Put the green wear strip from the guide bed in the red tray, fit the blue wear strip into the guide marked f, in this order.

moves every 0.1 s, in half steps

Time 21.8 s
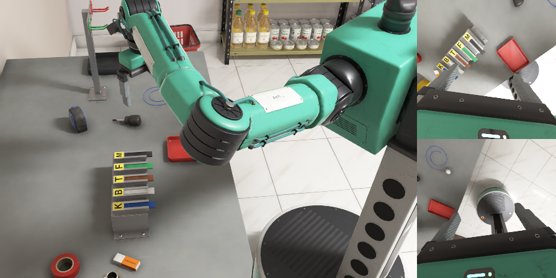C541 R534648585500600500571500570110e614606632 L467669485500600500571500570110e508627403

R504498501 L504498499
R504494499 L504494499
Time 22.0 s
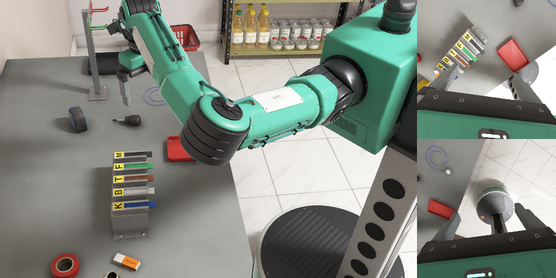C541 R534648585500600500571500570110e614606632 L467669485500600500571500570110e508627403

R504486499e496488499 L502484499e498486501
R502472499e496474499 L502472499e497472503
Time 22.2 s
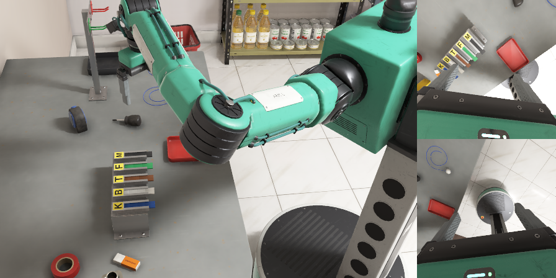C541 R534646585500600500571500570110e614605632 L467667485500600500571500570110e509626403

R502460500e496462499 L504458501e497460503
R504450499e497458497 L504450501e497454503
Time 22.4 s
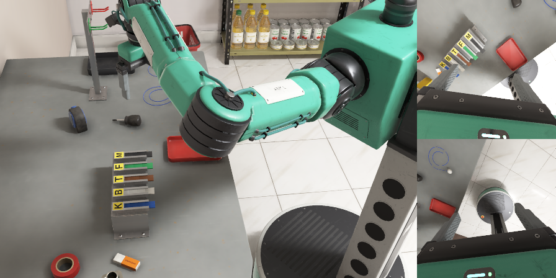C541 R534641585500600500571500570110e614601632 L467663486500600500571500570110e508622403

R504444499e497454497 L502442499e499450504
R504444499e497454497 L502444499e500452502
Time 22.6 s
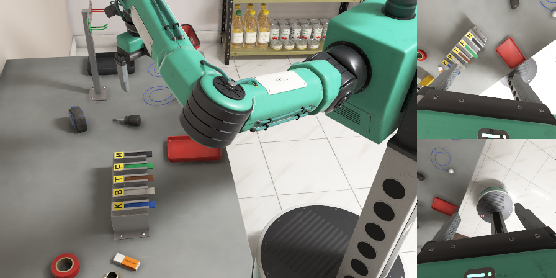C541 R534635585500600500571500570110e614596631 L467657485500600500571500570110e509616403

R504452501e496456499 L504452499e498454501
R504456501e496458499 L504456499e498454501
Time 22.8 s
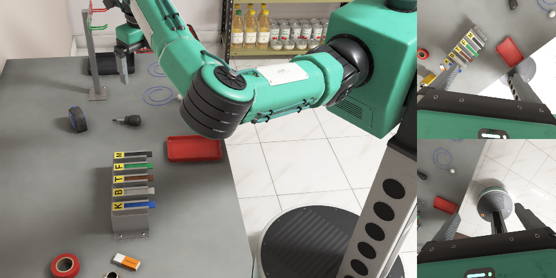C541 R534631585500600500571500570110e614591631 L467652485500600500571500570110e509612403

R502456500e496458499 L504456501e498456501
R502454500e496458499 L502454500e497456503
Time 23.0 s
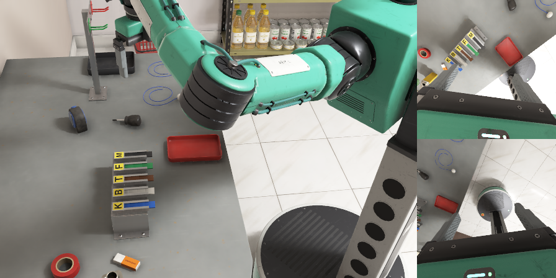C541 R534626585500600500571500570110e614587631 L467647486500600500571500570110e509607403

R504456501e496458499 L502454499e498456501
R504454499e498458500 L504452499e498454501
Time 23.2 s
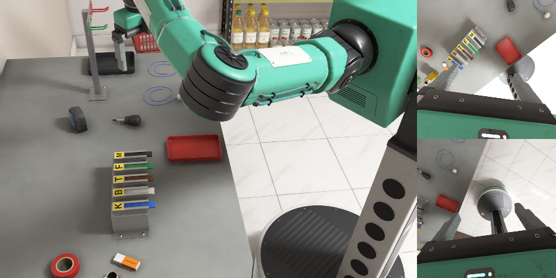C541 R534621585500600500571500570110e614582631 L467643485500600500571500570110e509602403

R504454499e496458499 L504452499e498454501
R504454499e496458499 L504454499e498456501
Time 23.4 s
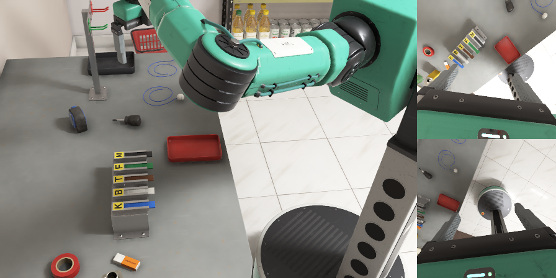C541 R534617585500600500571500570110e614578631 L467638485500600500571500570110e509597403

R504456501e496458499 L504456499e498456501
R504456501e498458500 L504458501e498456501
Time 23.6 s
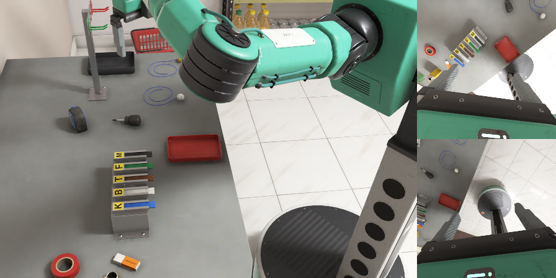C541 R534612585500600500571500570110e614573631 L467633485500600500571500570110e509593403

R504462501e498460501 L502462500e498460501
R504472499e496468501 L504472499e496468501
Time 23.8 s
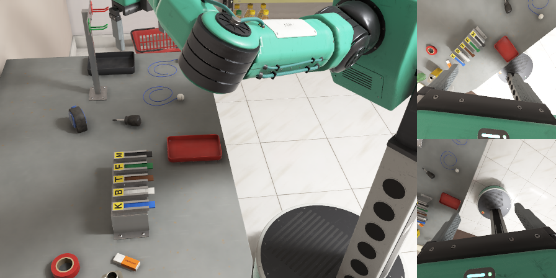C541 R534609585500600500571500570110e615568631 L467630486500600500571500570110e509589403

L504484499
hold
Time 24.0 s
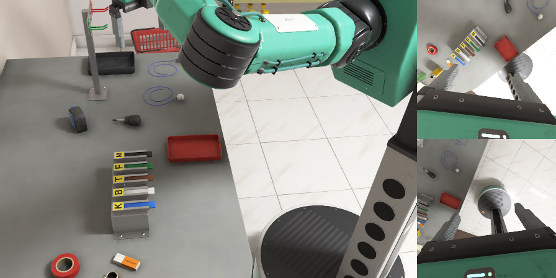C541 R534608585500600500571500570110e614566632 L467629485500600500571500570110e508586403

hold
hold
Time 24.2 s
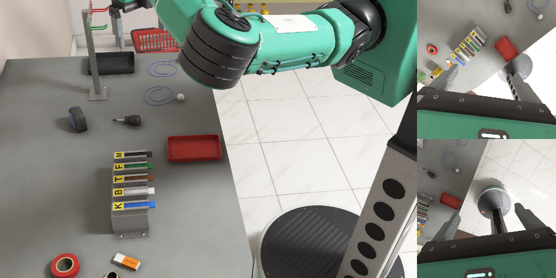C541 R534608585500600500571500570110e614566632 L467629486500600500571500570110e508587403

hold
L505518495501492502494
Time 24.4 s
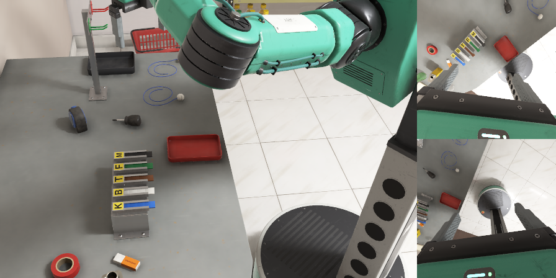C541 R534608585500600500571500570110e614566632 L467629485500600500571500571107e508587403

L507546489501484504484
L508576484502476509500
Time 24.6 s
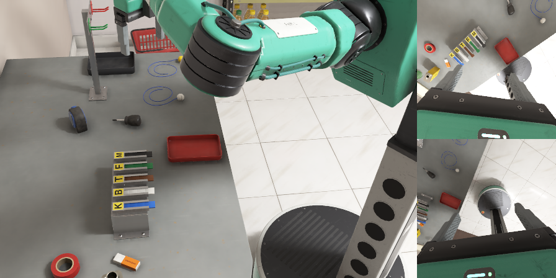C541 R534608585500600500571500570110e614566632 L467636484498600501566501576094e509589401

L509592480503468511488
L512602478503464511500
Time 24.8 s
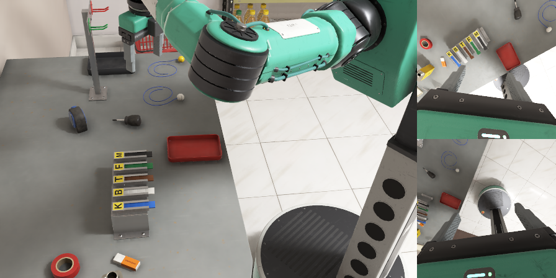C541 R534608585500600500571500570110e614566632 L468646482493600502556502583082e512589398

L514606479503462511489
L512606478503462511500
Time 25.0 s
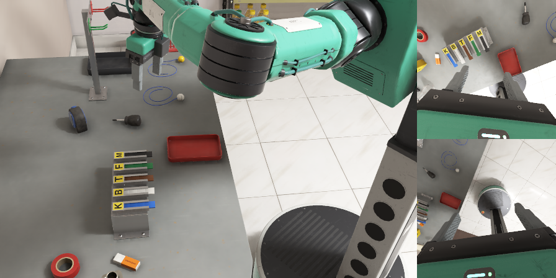C541 R534608585500600500571500570110e614566632 L469658480489599501543503590071e515587397

L510606478505462512489
R502498500 L510608478505464512500
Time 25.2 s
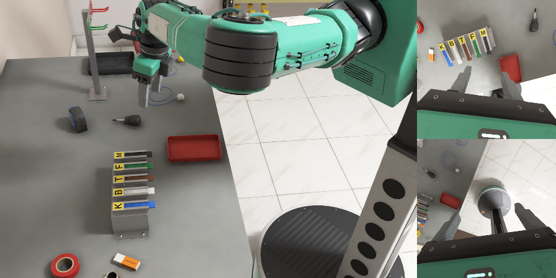C541 R534608585500600500571500570110e614566632 L469670478485599501530503595060e516586397

L512608478503464511489
L512606478503464511500
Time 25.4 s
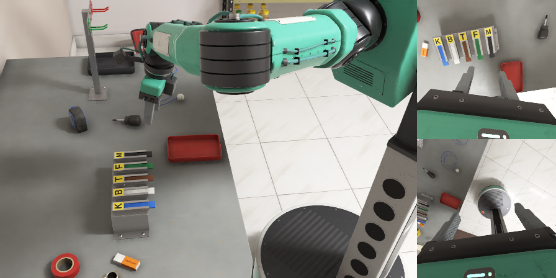C541 R534608585500600500571500570110e614566632 L470681476481598500518503598049e514587398

L512606478503462513489
L510602478503464511500
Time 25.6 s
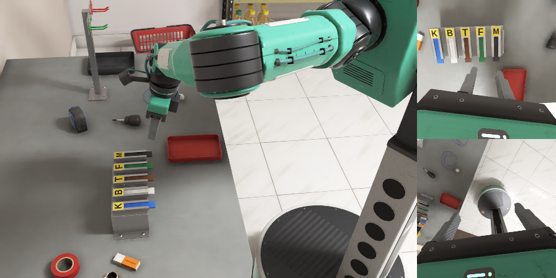C541 R534608585500600500571500570110e614566632 L471693473477597499504502600038e511590399

L511594480503466511496
L509574482502474509500
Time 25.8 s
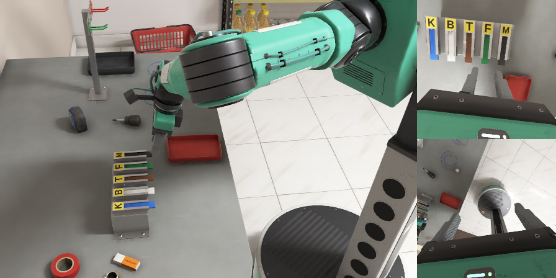C541 R534608585500600500571500570110e614566632 L472703472474596497492501600034e508595400

L507548487502482507500
L504522493
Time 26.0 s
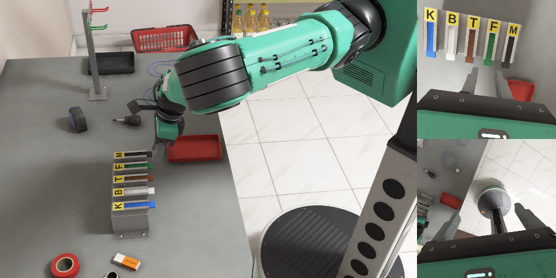C541 R534608585500600500571500570110e614566632 L472707470472596496487500599034e507598400

L504506499
L504498501500498500500
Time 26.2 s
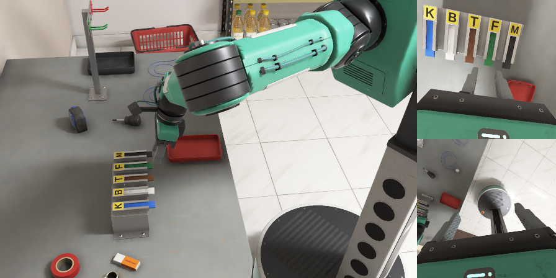C541 R534608585500600500571500570110e614566632 L472708470472596496487500599034e506599400

hold
L502496500
hold
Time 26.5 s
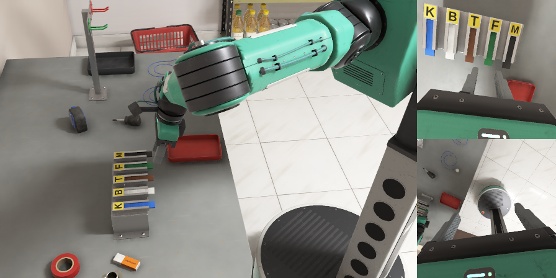C541 R534608585500600500571500570110e614566632 L472708470472596496486500599034e506599400

hold
L502496499
L504494499
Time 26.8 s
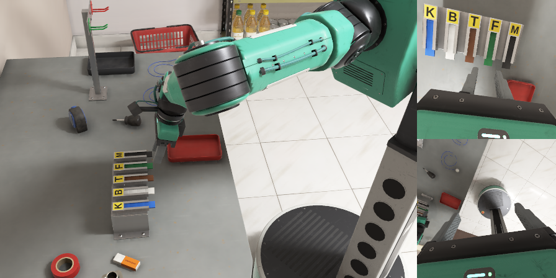C541 R534608585500600500571500570110e614566632 L472707470472596496486500599034e506599400

hold
hold
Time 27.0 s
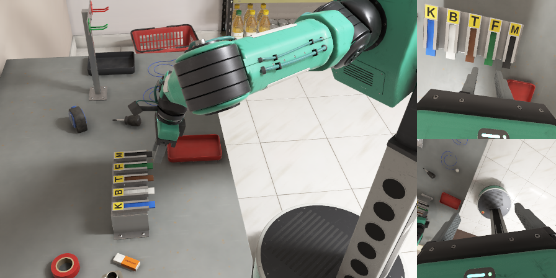C541 R534608585500600500571500570110e614566632 L472707470472596496486500599034e507598400

hold
L498512500
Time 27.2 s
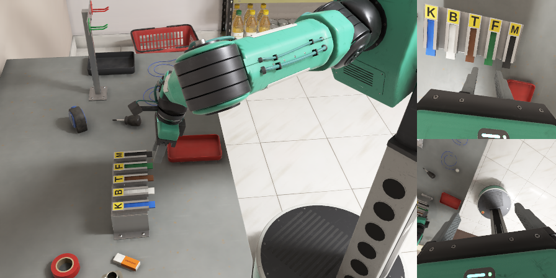C541 R534608585500600500571500570110e614566632 L472707470472596496486500599034e507598400

L494526500
L489536501
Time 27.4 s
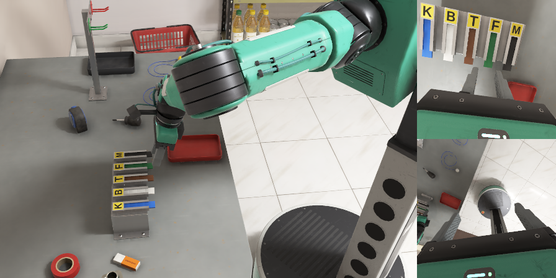C541 R534608585500600500571500570110e614566632 L471711470472596496486500599034e505601401

L489536501
L492534500500500502500
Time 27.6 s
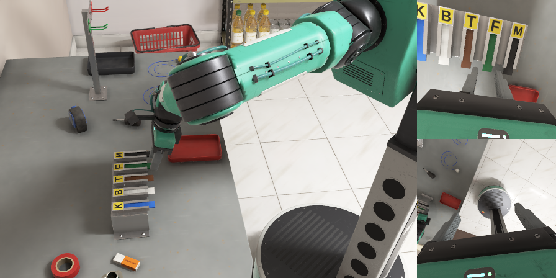C541 R534608585500600500571500570110e614566632 L469715471472596496486500599034e504604401

L496528501
L498514501
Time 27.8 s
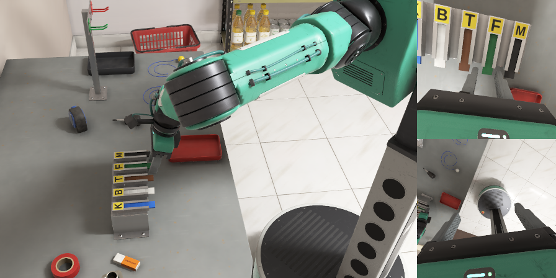C541 R534608585500600500571500570110e614566632 L469718471472596496486500599034e503607402

hold
hold
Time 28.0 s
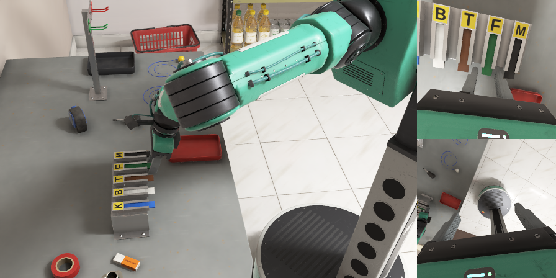C541 R534608585500600500571500570110e614566632 L468718471472596496486500599034e503608402

L502498499500500500466
hold
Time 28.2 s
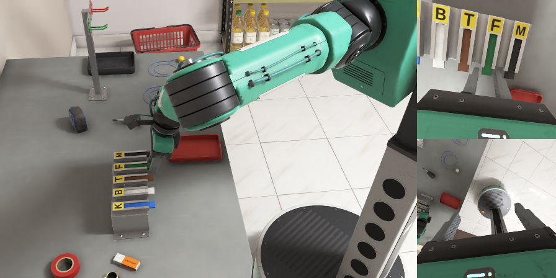C541 R534608585500600500571500570110e614566632 L468718471472596496486500599021e503608402

hold
hold
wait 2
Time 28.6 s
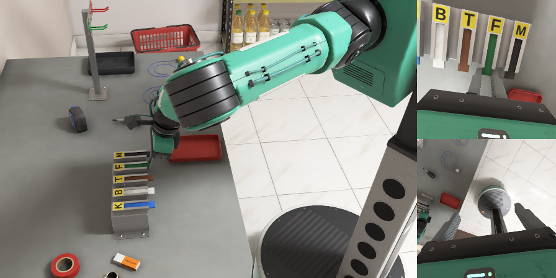C541 R534608585500600500571500570110e614566632 L468718471472596496486500599019e503608402

L520496503
L540496506
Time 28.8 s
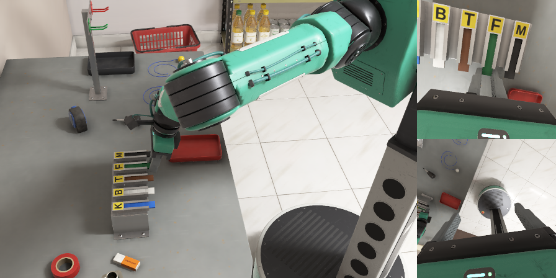C541 R534608585500600500571500570110e614566632 L470718471472596496486500599019e503607402

L552498507
L556498508
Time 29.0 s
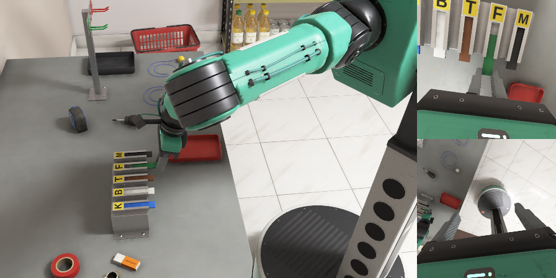C541 R534608585500600500571500570110e614566632 L474718472472596496486500599019e503607402

L558498507
L558498509
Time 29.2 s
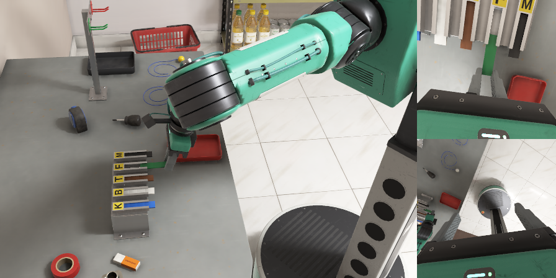C541 R534608585500600500571500570110e614566632 L480718472472596496486500599019e503607402

L554500514
L551502526
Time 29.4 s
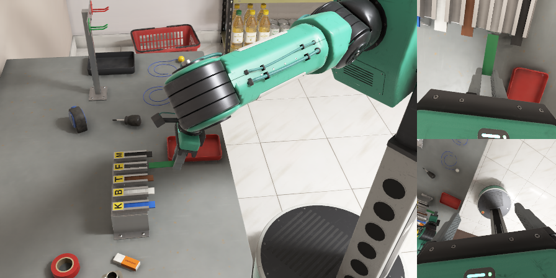C541 R534608585500600500571500570110e614566632 L486718474472596496486500599019e502608402

L546506547501500496500
L538508570502500492500
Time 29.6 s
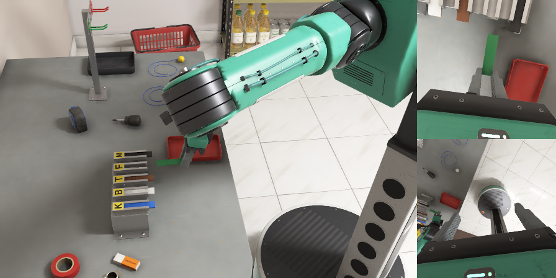C541 R534608585500600500571500570110e614566632 L490719478473596496486500599019e501614403

L533512589500500492500
L531514597500500492500
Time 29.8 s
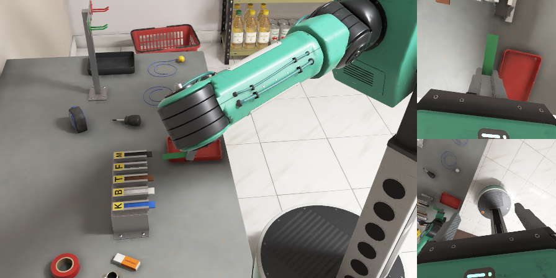C541 R534608585500600500571500570110e614566632 L493720487476597496486500599019e498625406

L529514596502500492500
L527510587502500492500
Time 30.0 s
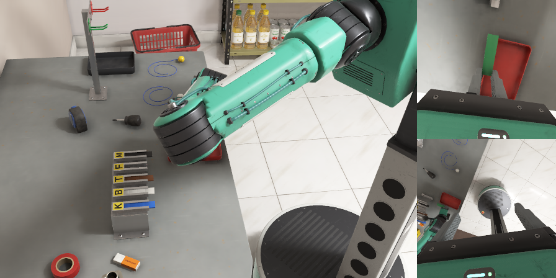C541 R534608585500600500571500570110e614566632 L496722497479598497486500599019e496638412

L523508570
L516506550501500496500
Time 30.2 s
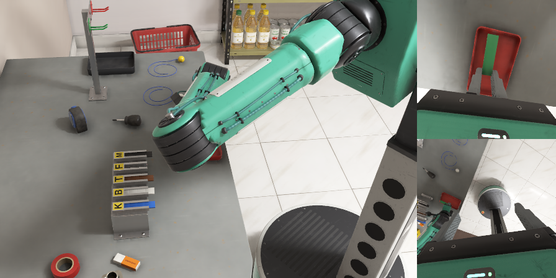C541 R534608585500600500571500570110e614566632 L498723505481598497486500599019e495647417

L510502525
hold
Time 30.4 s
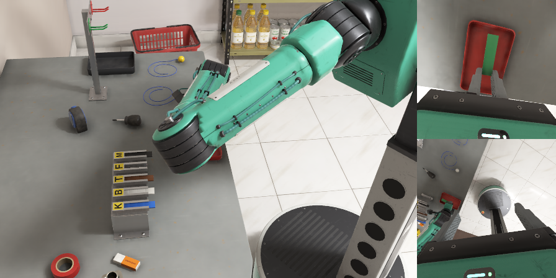C541 R534608585500600500571500570110e614566632 L499723508483598497485500599019e494650420

hold
hold
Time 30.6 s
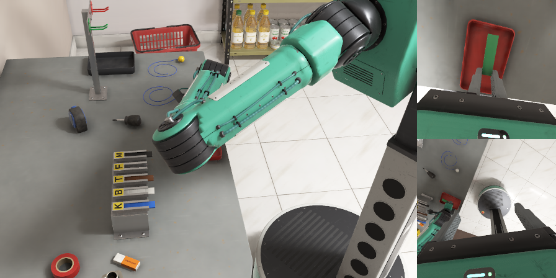C541 R534608585500600500571500570110e614566632 L499723508483598497486500599019e494650420

L504514499e499502506
L504528499500502502500
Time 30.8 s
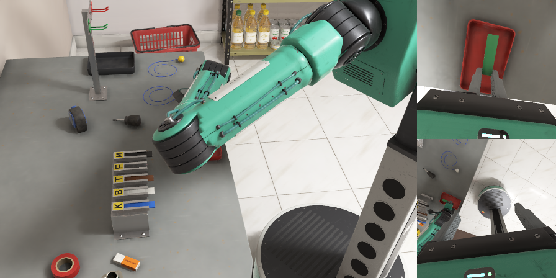C541 R534608585500600500571500570110e614566632 L500724508483598497486500599019e494650420

L504536499
L505536497
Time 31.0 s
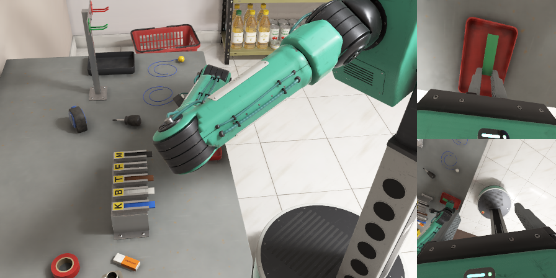C541 R534608585500600500571500570110e614566632 L500728508482598497486500599019e494652421

L504530499
L502522499500500500511
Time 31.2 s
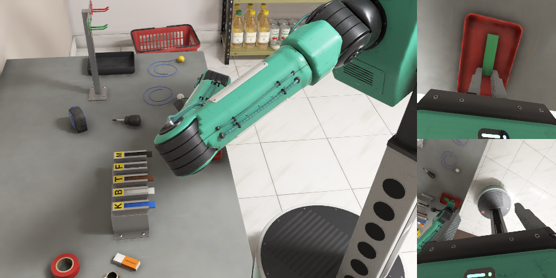C541 R534608585500600500571500570110e614566632 L500732508482598497486500599019e495653421

hold
hold
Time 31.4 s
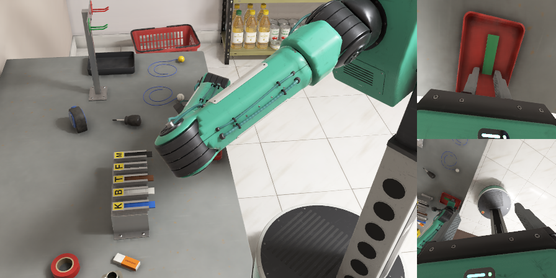C541 R534608585500600500571500570110e614566632 L500734508482598497486500599030e495654421

hold
L502498500
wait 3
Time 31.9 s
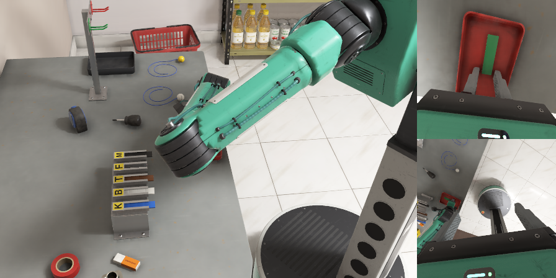C541 R534608585500600500571500570110e614566632 L500734508482598497486500599030e495654421

L504476501
L501454496500500500504
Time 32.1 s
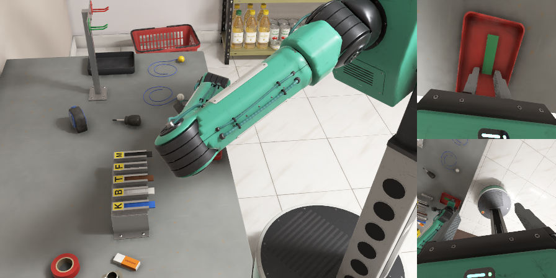C541 R534608585500600500571500570110e614566632 L500732508482598497486500599030e495653421

L493440478499500504500
R504498499 L485440455498500508500
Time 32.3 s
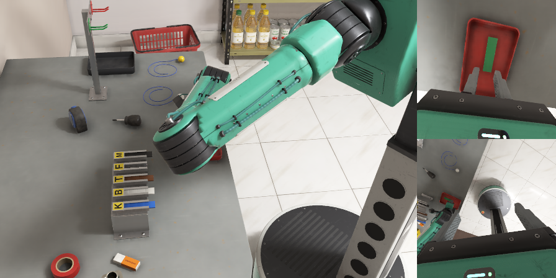C541 R534608585500600500571500570110e614566632 L499726506481598497486500599030e495649419

L477454428499500512500
L471472410499500512500
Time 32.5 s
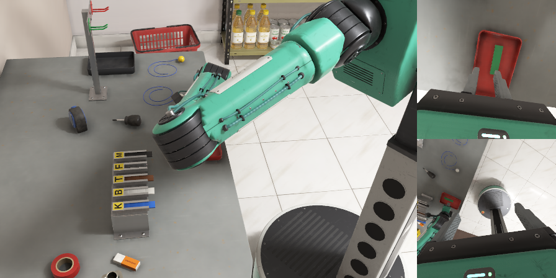C541 R534608585500600500571500570110e614566632 L497721499477597497486500599030e495640413

L470482401499500510500
L468484401498498510500
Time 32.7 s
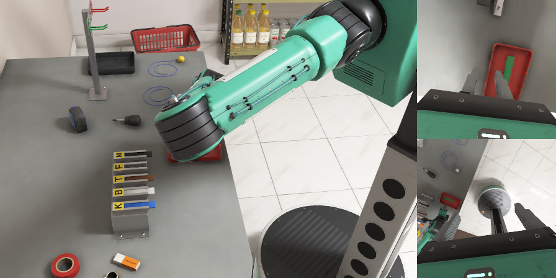C541 R534608585500600500571500570110e614566632 L493719489473596497486500599034e498627407

L468482401498498510500
L470482401499500510500
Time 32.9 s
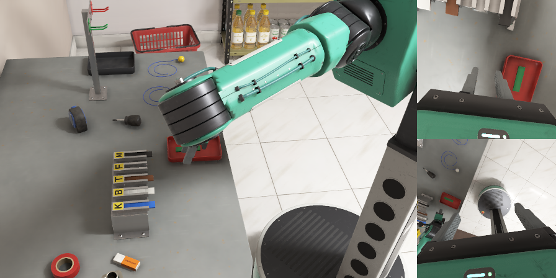C541 R534608585500600500571500570110e614566632 L490718479470595495486500599034e500615404

L470482401499500510500
L470482401498500510500e536406487
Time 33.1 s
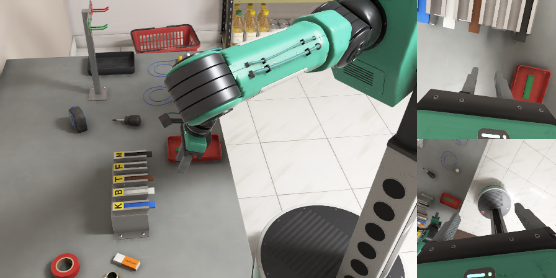C541 R534608585500600500571500570110e614566632 L486716469466594496486500599034e504602402

L468482401498500510500e537416491
L467482403499500510500
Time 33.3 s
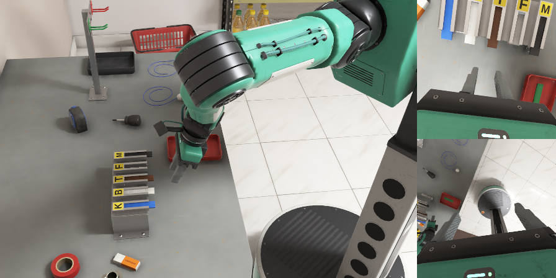C541 R534608585500600500571500570110e614566632 L483715458463593495486500599034e508593401

L470482406499498510500
L475484413498498510500
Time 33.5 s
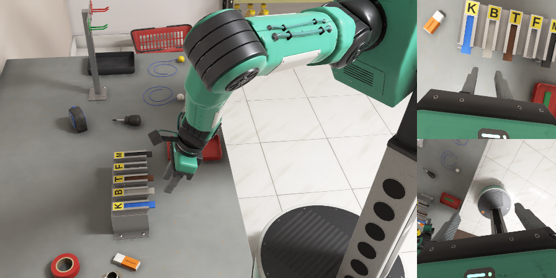C541 R534608585500600500571500570110e614566632 L479713448460591495486499599034e512585401

L480488433498500508500
L487490455
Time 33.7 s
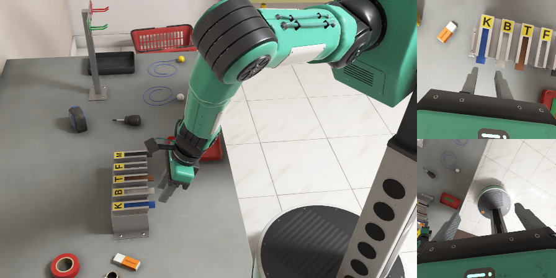C541 R534608585500600500571500570110e614566632 L477712441457590494486500599034e514581400

L493494478500500502500
hold
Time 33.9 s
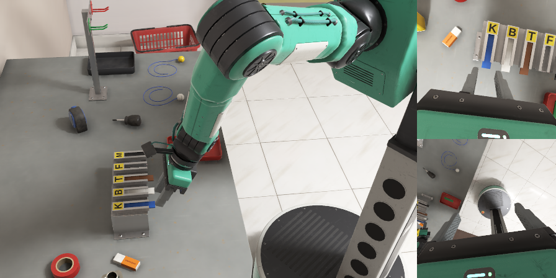C541 R534608585500600500571500570110e614566632 L475711438457590494486500599034e516580400

hold
hold
L504498499
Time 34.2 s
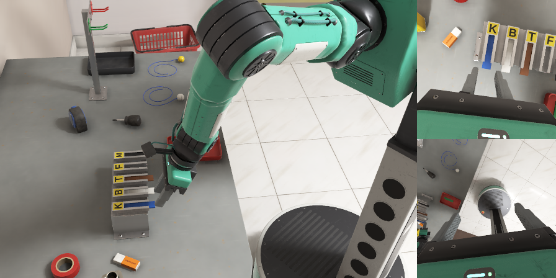C541 R534608585500600500571500570110e614566632 L475712438457590494486500599034e516580400

L504500499
L498512500500500502500
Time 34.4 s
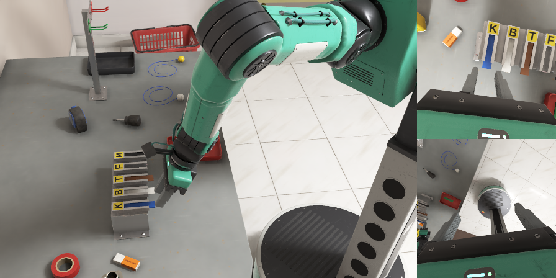C541 R534608585500600500571500570110e614566632 L476712438457590494486500599034e516580400

L492528498
L488534497501500502500
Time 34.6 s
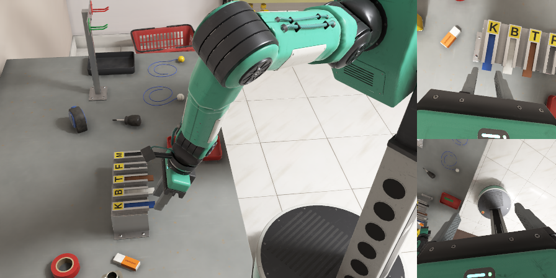C541 R534608585500600500571500570110e614566632 L474716438456590494486500599034e514583399

L488530497
L494518499
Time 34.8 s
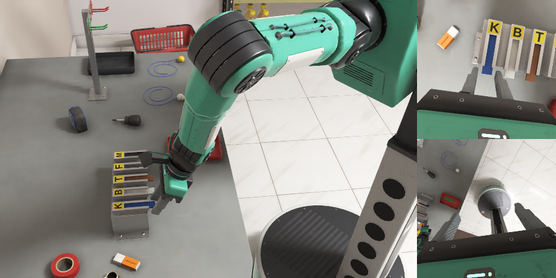C541 R534608585500600500571500570110e614566632 L473719437456589494486499599034e513587399

hold
hold
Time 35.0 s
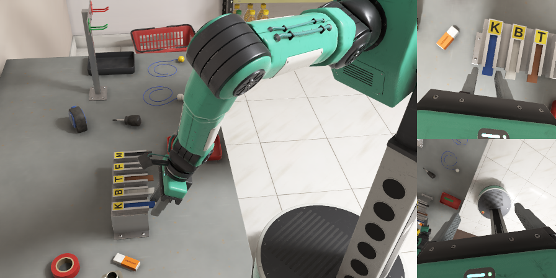C541 R534608585500600500571500570110e614566632 L473719437456589494486499599034e512588399

L504496501500500500466
hold
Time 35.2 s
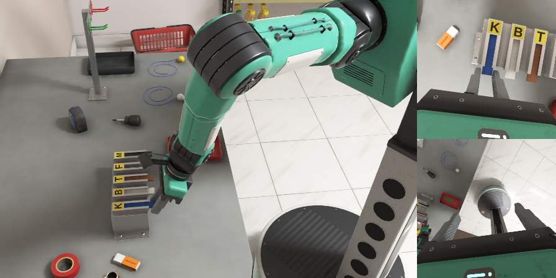C541 R534608585500600500571500570110e614566632 L473719437456589494486499599020e512588399

hold
hold
hold
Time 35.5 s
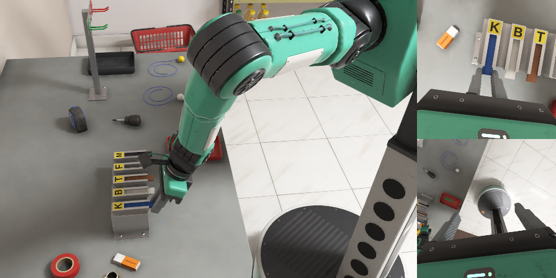C541 R534608585500600500571500570110e614566632 L473719437456589494486499599019e512588399

hold
L522498502
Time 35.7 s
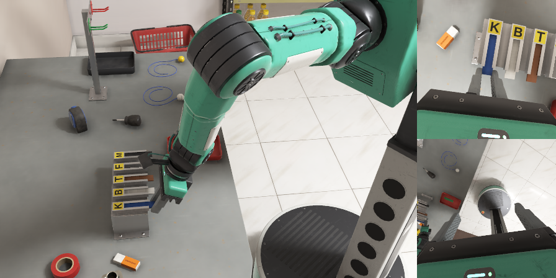C541 R534608585500600500571500570110e614566632 L473719437456589494486499599019e512588399

L542498505
L556498508
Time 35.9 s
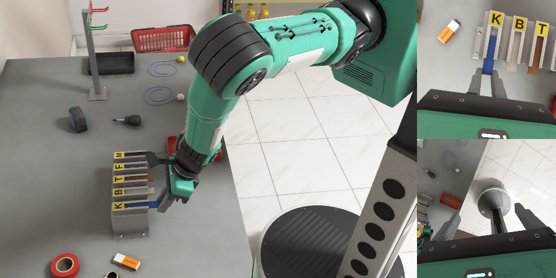C541 R534608585500600500571500570110e614566632 L478719438456589494486499599019e513588399

L558498509
L560498509
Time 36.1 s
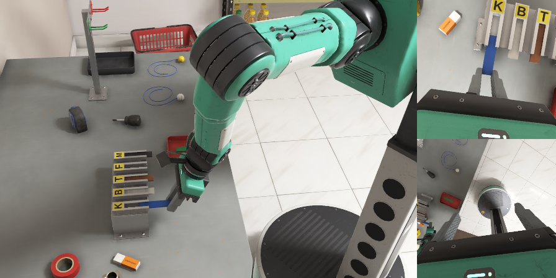C541 R534608585500600500571500570110e614566632 L484719439455589494486499599019e513588398

L557498511
L552500524
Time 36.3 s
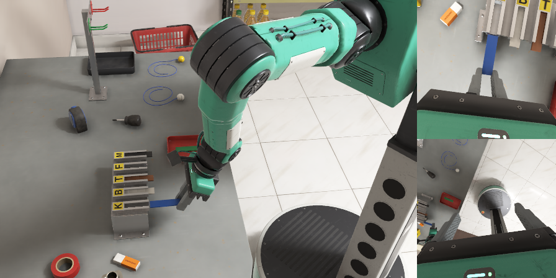C541 R534608585500600500571500570110e614566632 L489719440455589494486499599019e513589398

L539500541
L520500567
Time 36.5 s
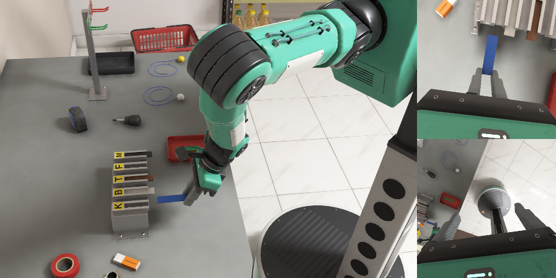C541 R534608585500600500571500570110e614566632 L493719445455589494486499599019e512591398

L501498591
L490498603498500500500
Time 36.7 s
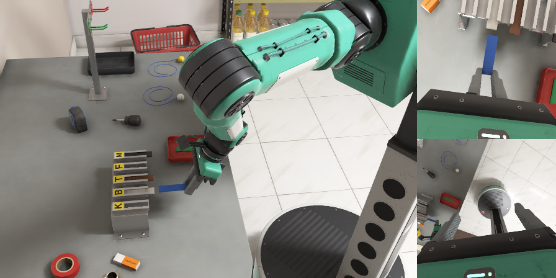C541 R534608585500600500571500570110e614566632 L492719456456589494485499599019e509598398

L488498604
L487498592
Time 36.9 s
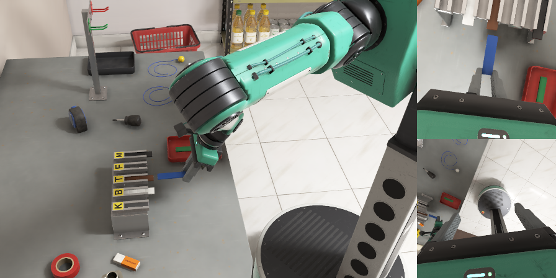C541 R534608585500600500571500570110e614566632 L491719466456590493485500599019e505607400

L484498570
L476498539
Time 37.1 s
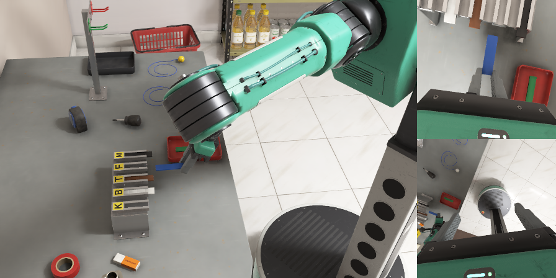C541 R534608585500600500571500570110e614566632 L488719473456590493485500599019e502614402

L472498513
L480496499
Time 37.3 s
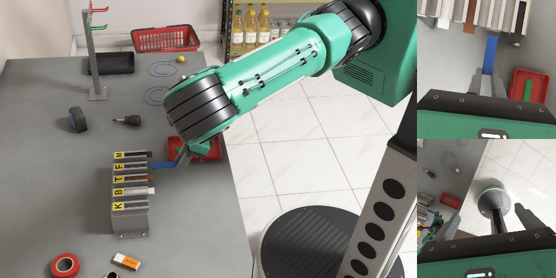C541 R534608585500600500571500570110e614566632 L485719473456590493485500599019e502615402

hold
L500498498
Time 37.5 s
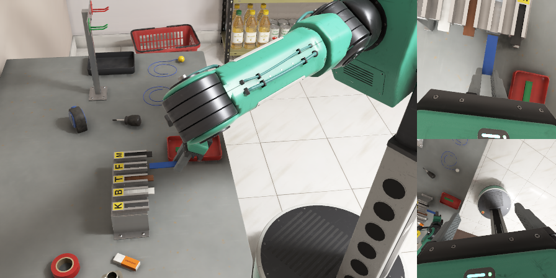C541 R534608585500600500571500570110e614566632 L485719473456590494485500599019e502614402

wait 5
L504498501
hold
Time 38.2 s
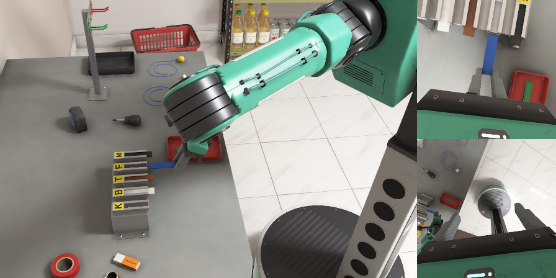C541 R534608585500600500571500570110e614566632 L485719473456590494485500599019e502614402

hold
L502498499
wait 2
L500496498
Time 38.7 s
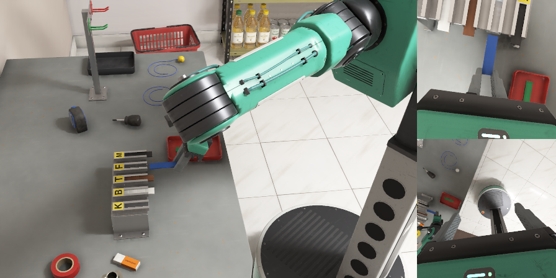C541 R534608585500600500571500570110e614566632 L485719473456590494485500599019e502614402

L497496497
L494496499
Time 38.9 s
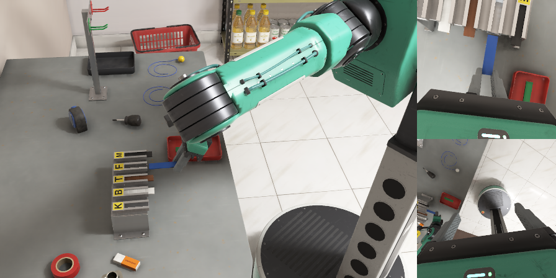C541 R534608585500600500571500570110e614566632 L484719473456590494485500599019e502614402

L494496499
L492496498502500500500
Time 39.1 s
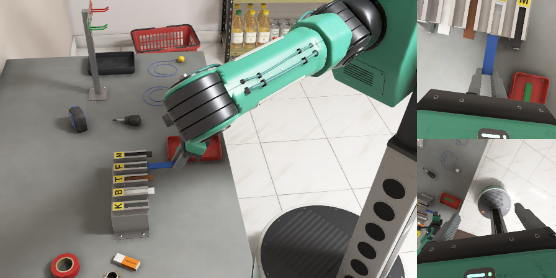C541 R534608585500600500571500570110e614566632 L483719473456590493485500599019e502614402

L492498498
L494498499
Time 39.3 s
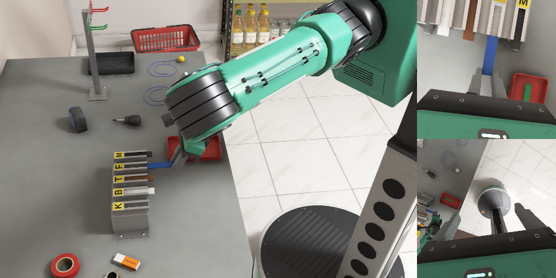C541 R534608585500600500571500570110e614566632 L483719473456590495486499599019e502613402

hold
hold
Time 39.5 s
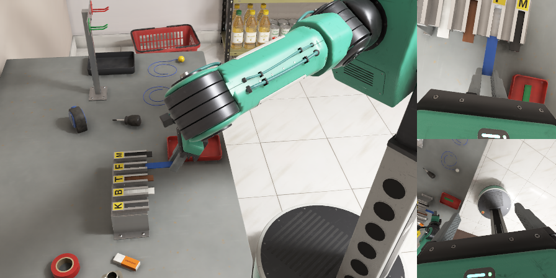C541 R534608585500600500571500570110e614566632 L482719472456590494486499599019e502613402

hold
L488498497
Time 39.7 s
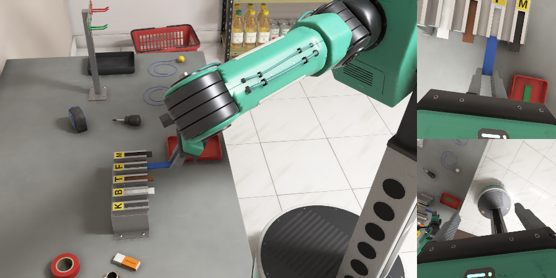C541 R534608585500600500571500570110e614566632 L482719472456590494486499599019e502613402

L470498494
L456498493
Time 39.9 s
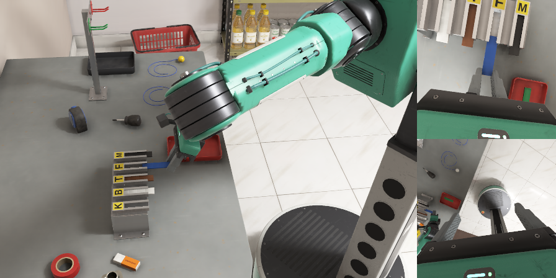C541 R534608585500600500571500570110e614566632 L479719472456590494486499599019e503612401

L456498495
L462496494
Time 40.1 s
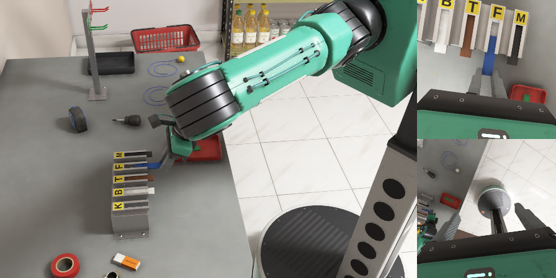C541 R534608585500600500571500570110e614566632 L474719471456590494486499599019e503612401

L470496494
L478496496
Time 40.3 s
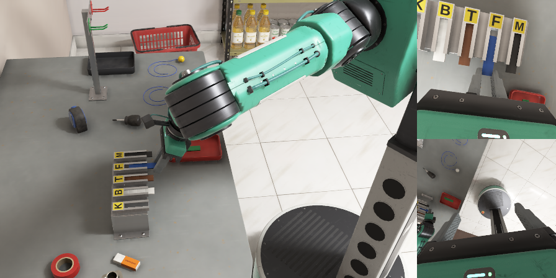C541 R534608585500600500571500570110e614566632 L470719471456590494486499599019e503612401

L486498497
L494498499
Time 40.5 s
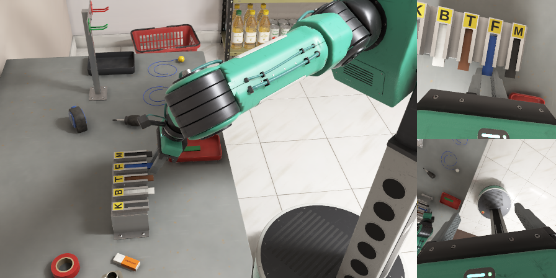C541 R534608585500600500571500570110e614566632 L468719471456590494486499599019e503612401

hold
hold
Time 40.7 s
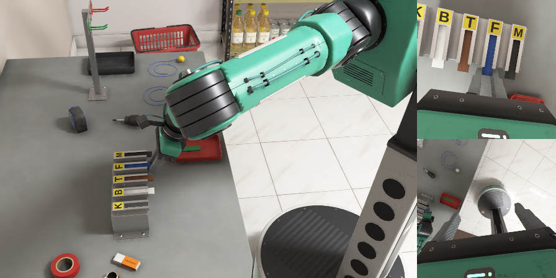C541 R534608585500600500571500570110e614566632 L468719471456590494486499599019e503612401

hold
L502496499500500500514
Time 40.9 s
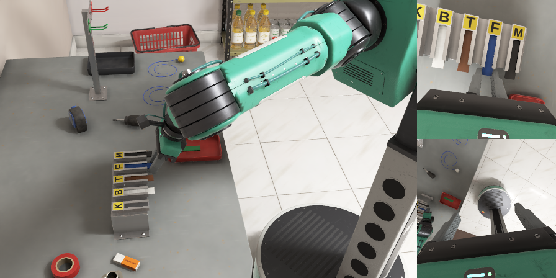C541 R534608585500600500571500570110e614566632 L468719471456590494486499599020e503612401

hold
hold
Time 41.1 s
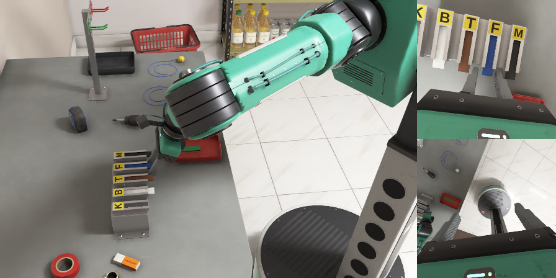C541 R534608585500600500571500570110e614566632 L468719470456590494486499599033e503611401

L504498501
L508490502
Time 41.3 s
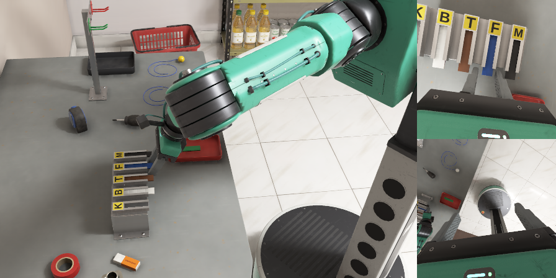C541 R534608585500600500571500570110e614566632 L468719471456590494486499599033e503611401

L518474503
L528452503500500502512
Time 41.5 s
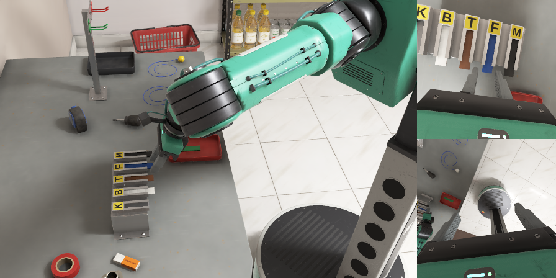C541 R534608585500600500571500570110e614566632 L470715471456590494486499599034e504610401

L540434506
L546424508500500500519
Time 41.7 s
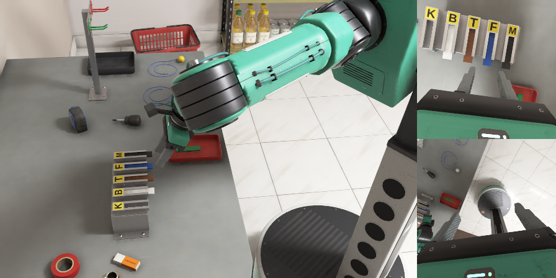C541 R534608585500600500571500570110e614566632 L474708471455589494486499599055e506606399

L546422508
L540434506500500500508
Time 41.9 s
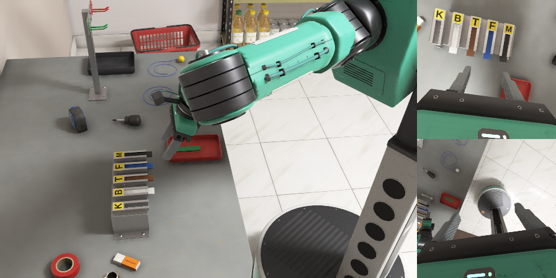C541 R534608585500600500571500570110e614566632 L479700472456589494486499599070e508601398

L530450504
L520470503
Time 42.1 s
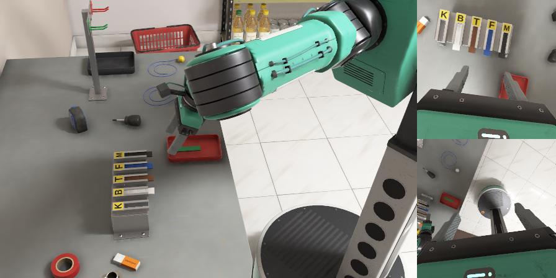C541 R534608585500600500571500570110e614566632 L481696472456589494486499599070e511598397

hold
L504496501
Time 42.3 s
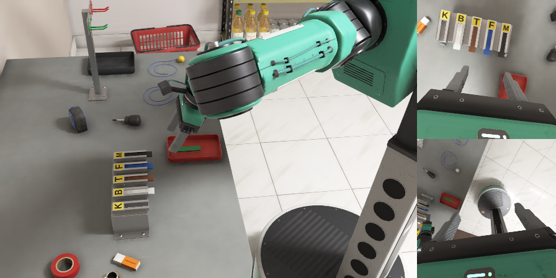C541 R534608585500600500571500570110e614566632 L482695473456589494486499599070e511597397

hold
hold
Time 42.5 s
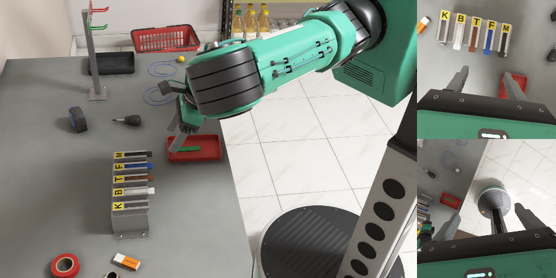C541 R534608585500600500571500570110e614566632 L482695473456589494486499599070e511597397

hold
hold
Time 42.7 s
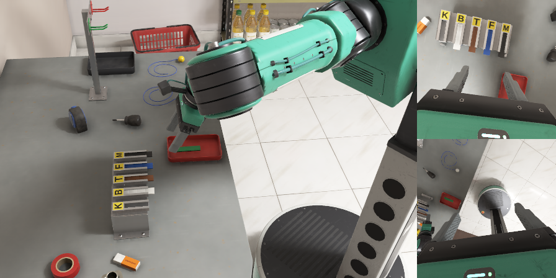C541 R534608585500600500571500570110e614566632 L482695473456589494486499599070e511597397

hold
hold
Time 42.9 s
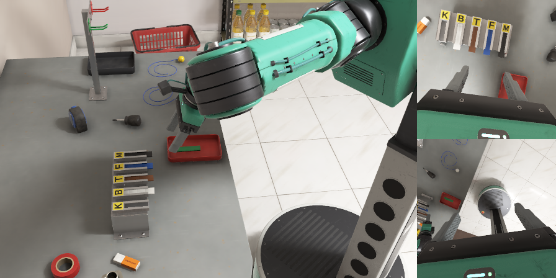C541 R534608585500600500571500570110e614566632 L482695473456589494486499599070e511597397

done
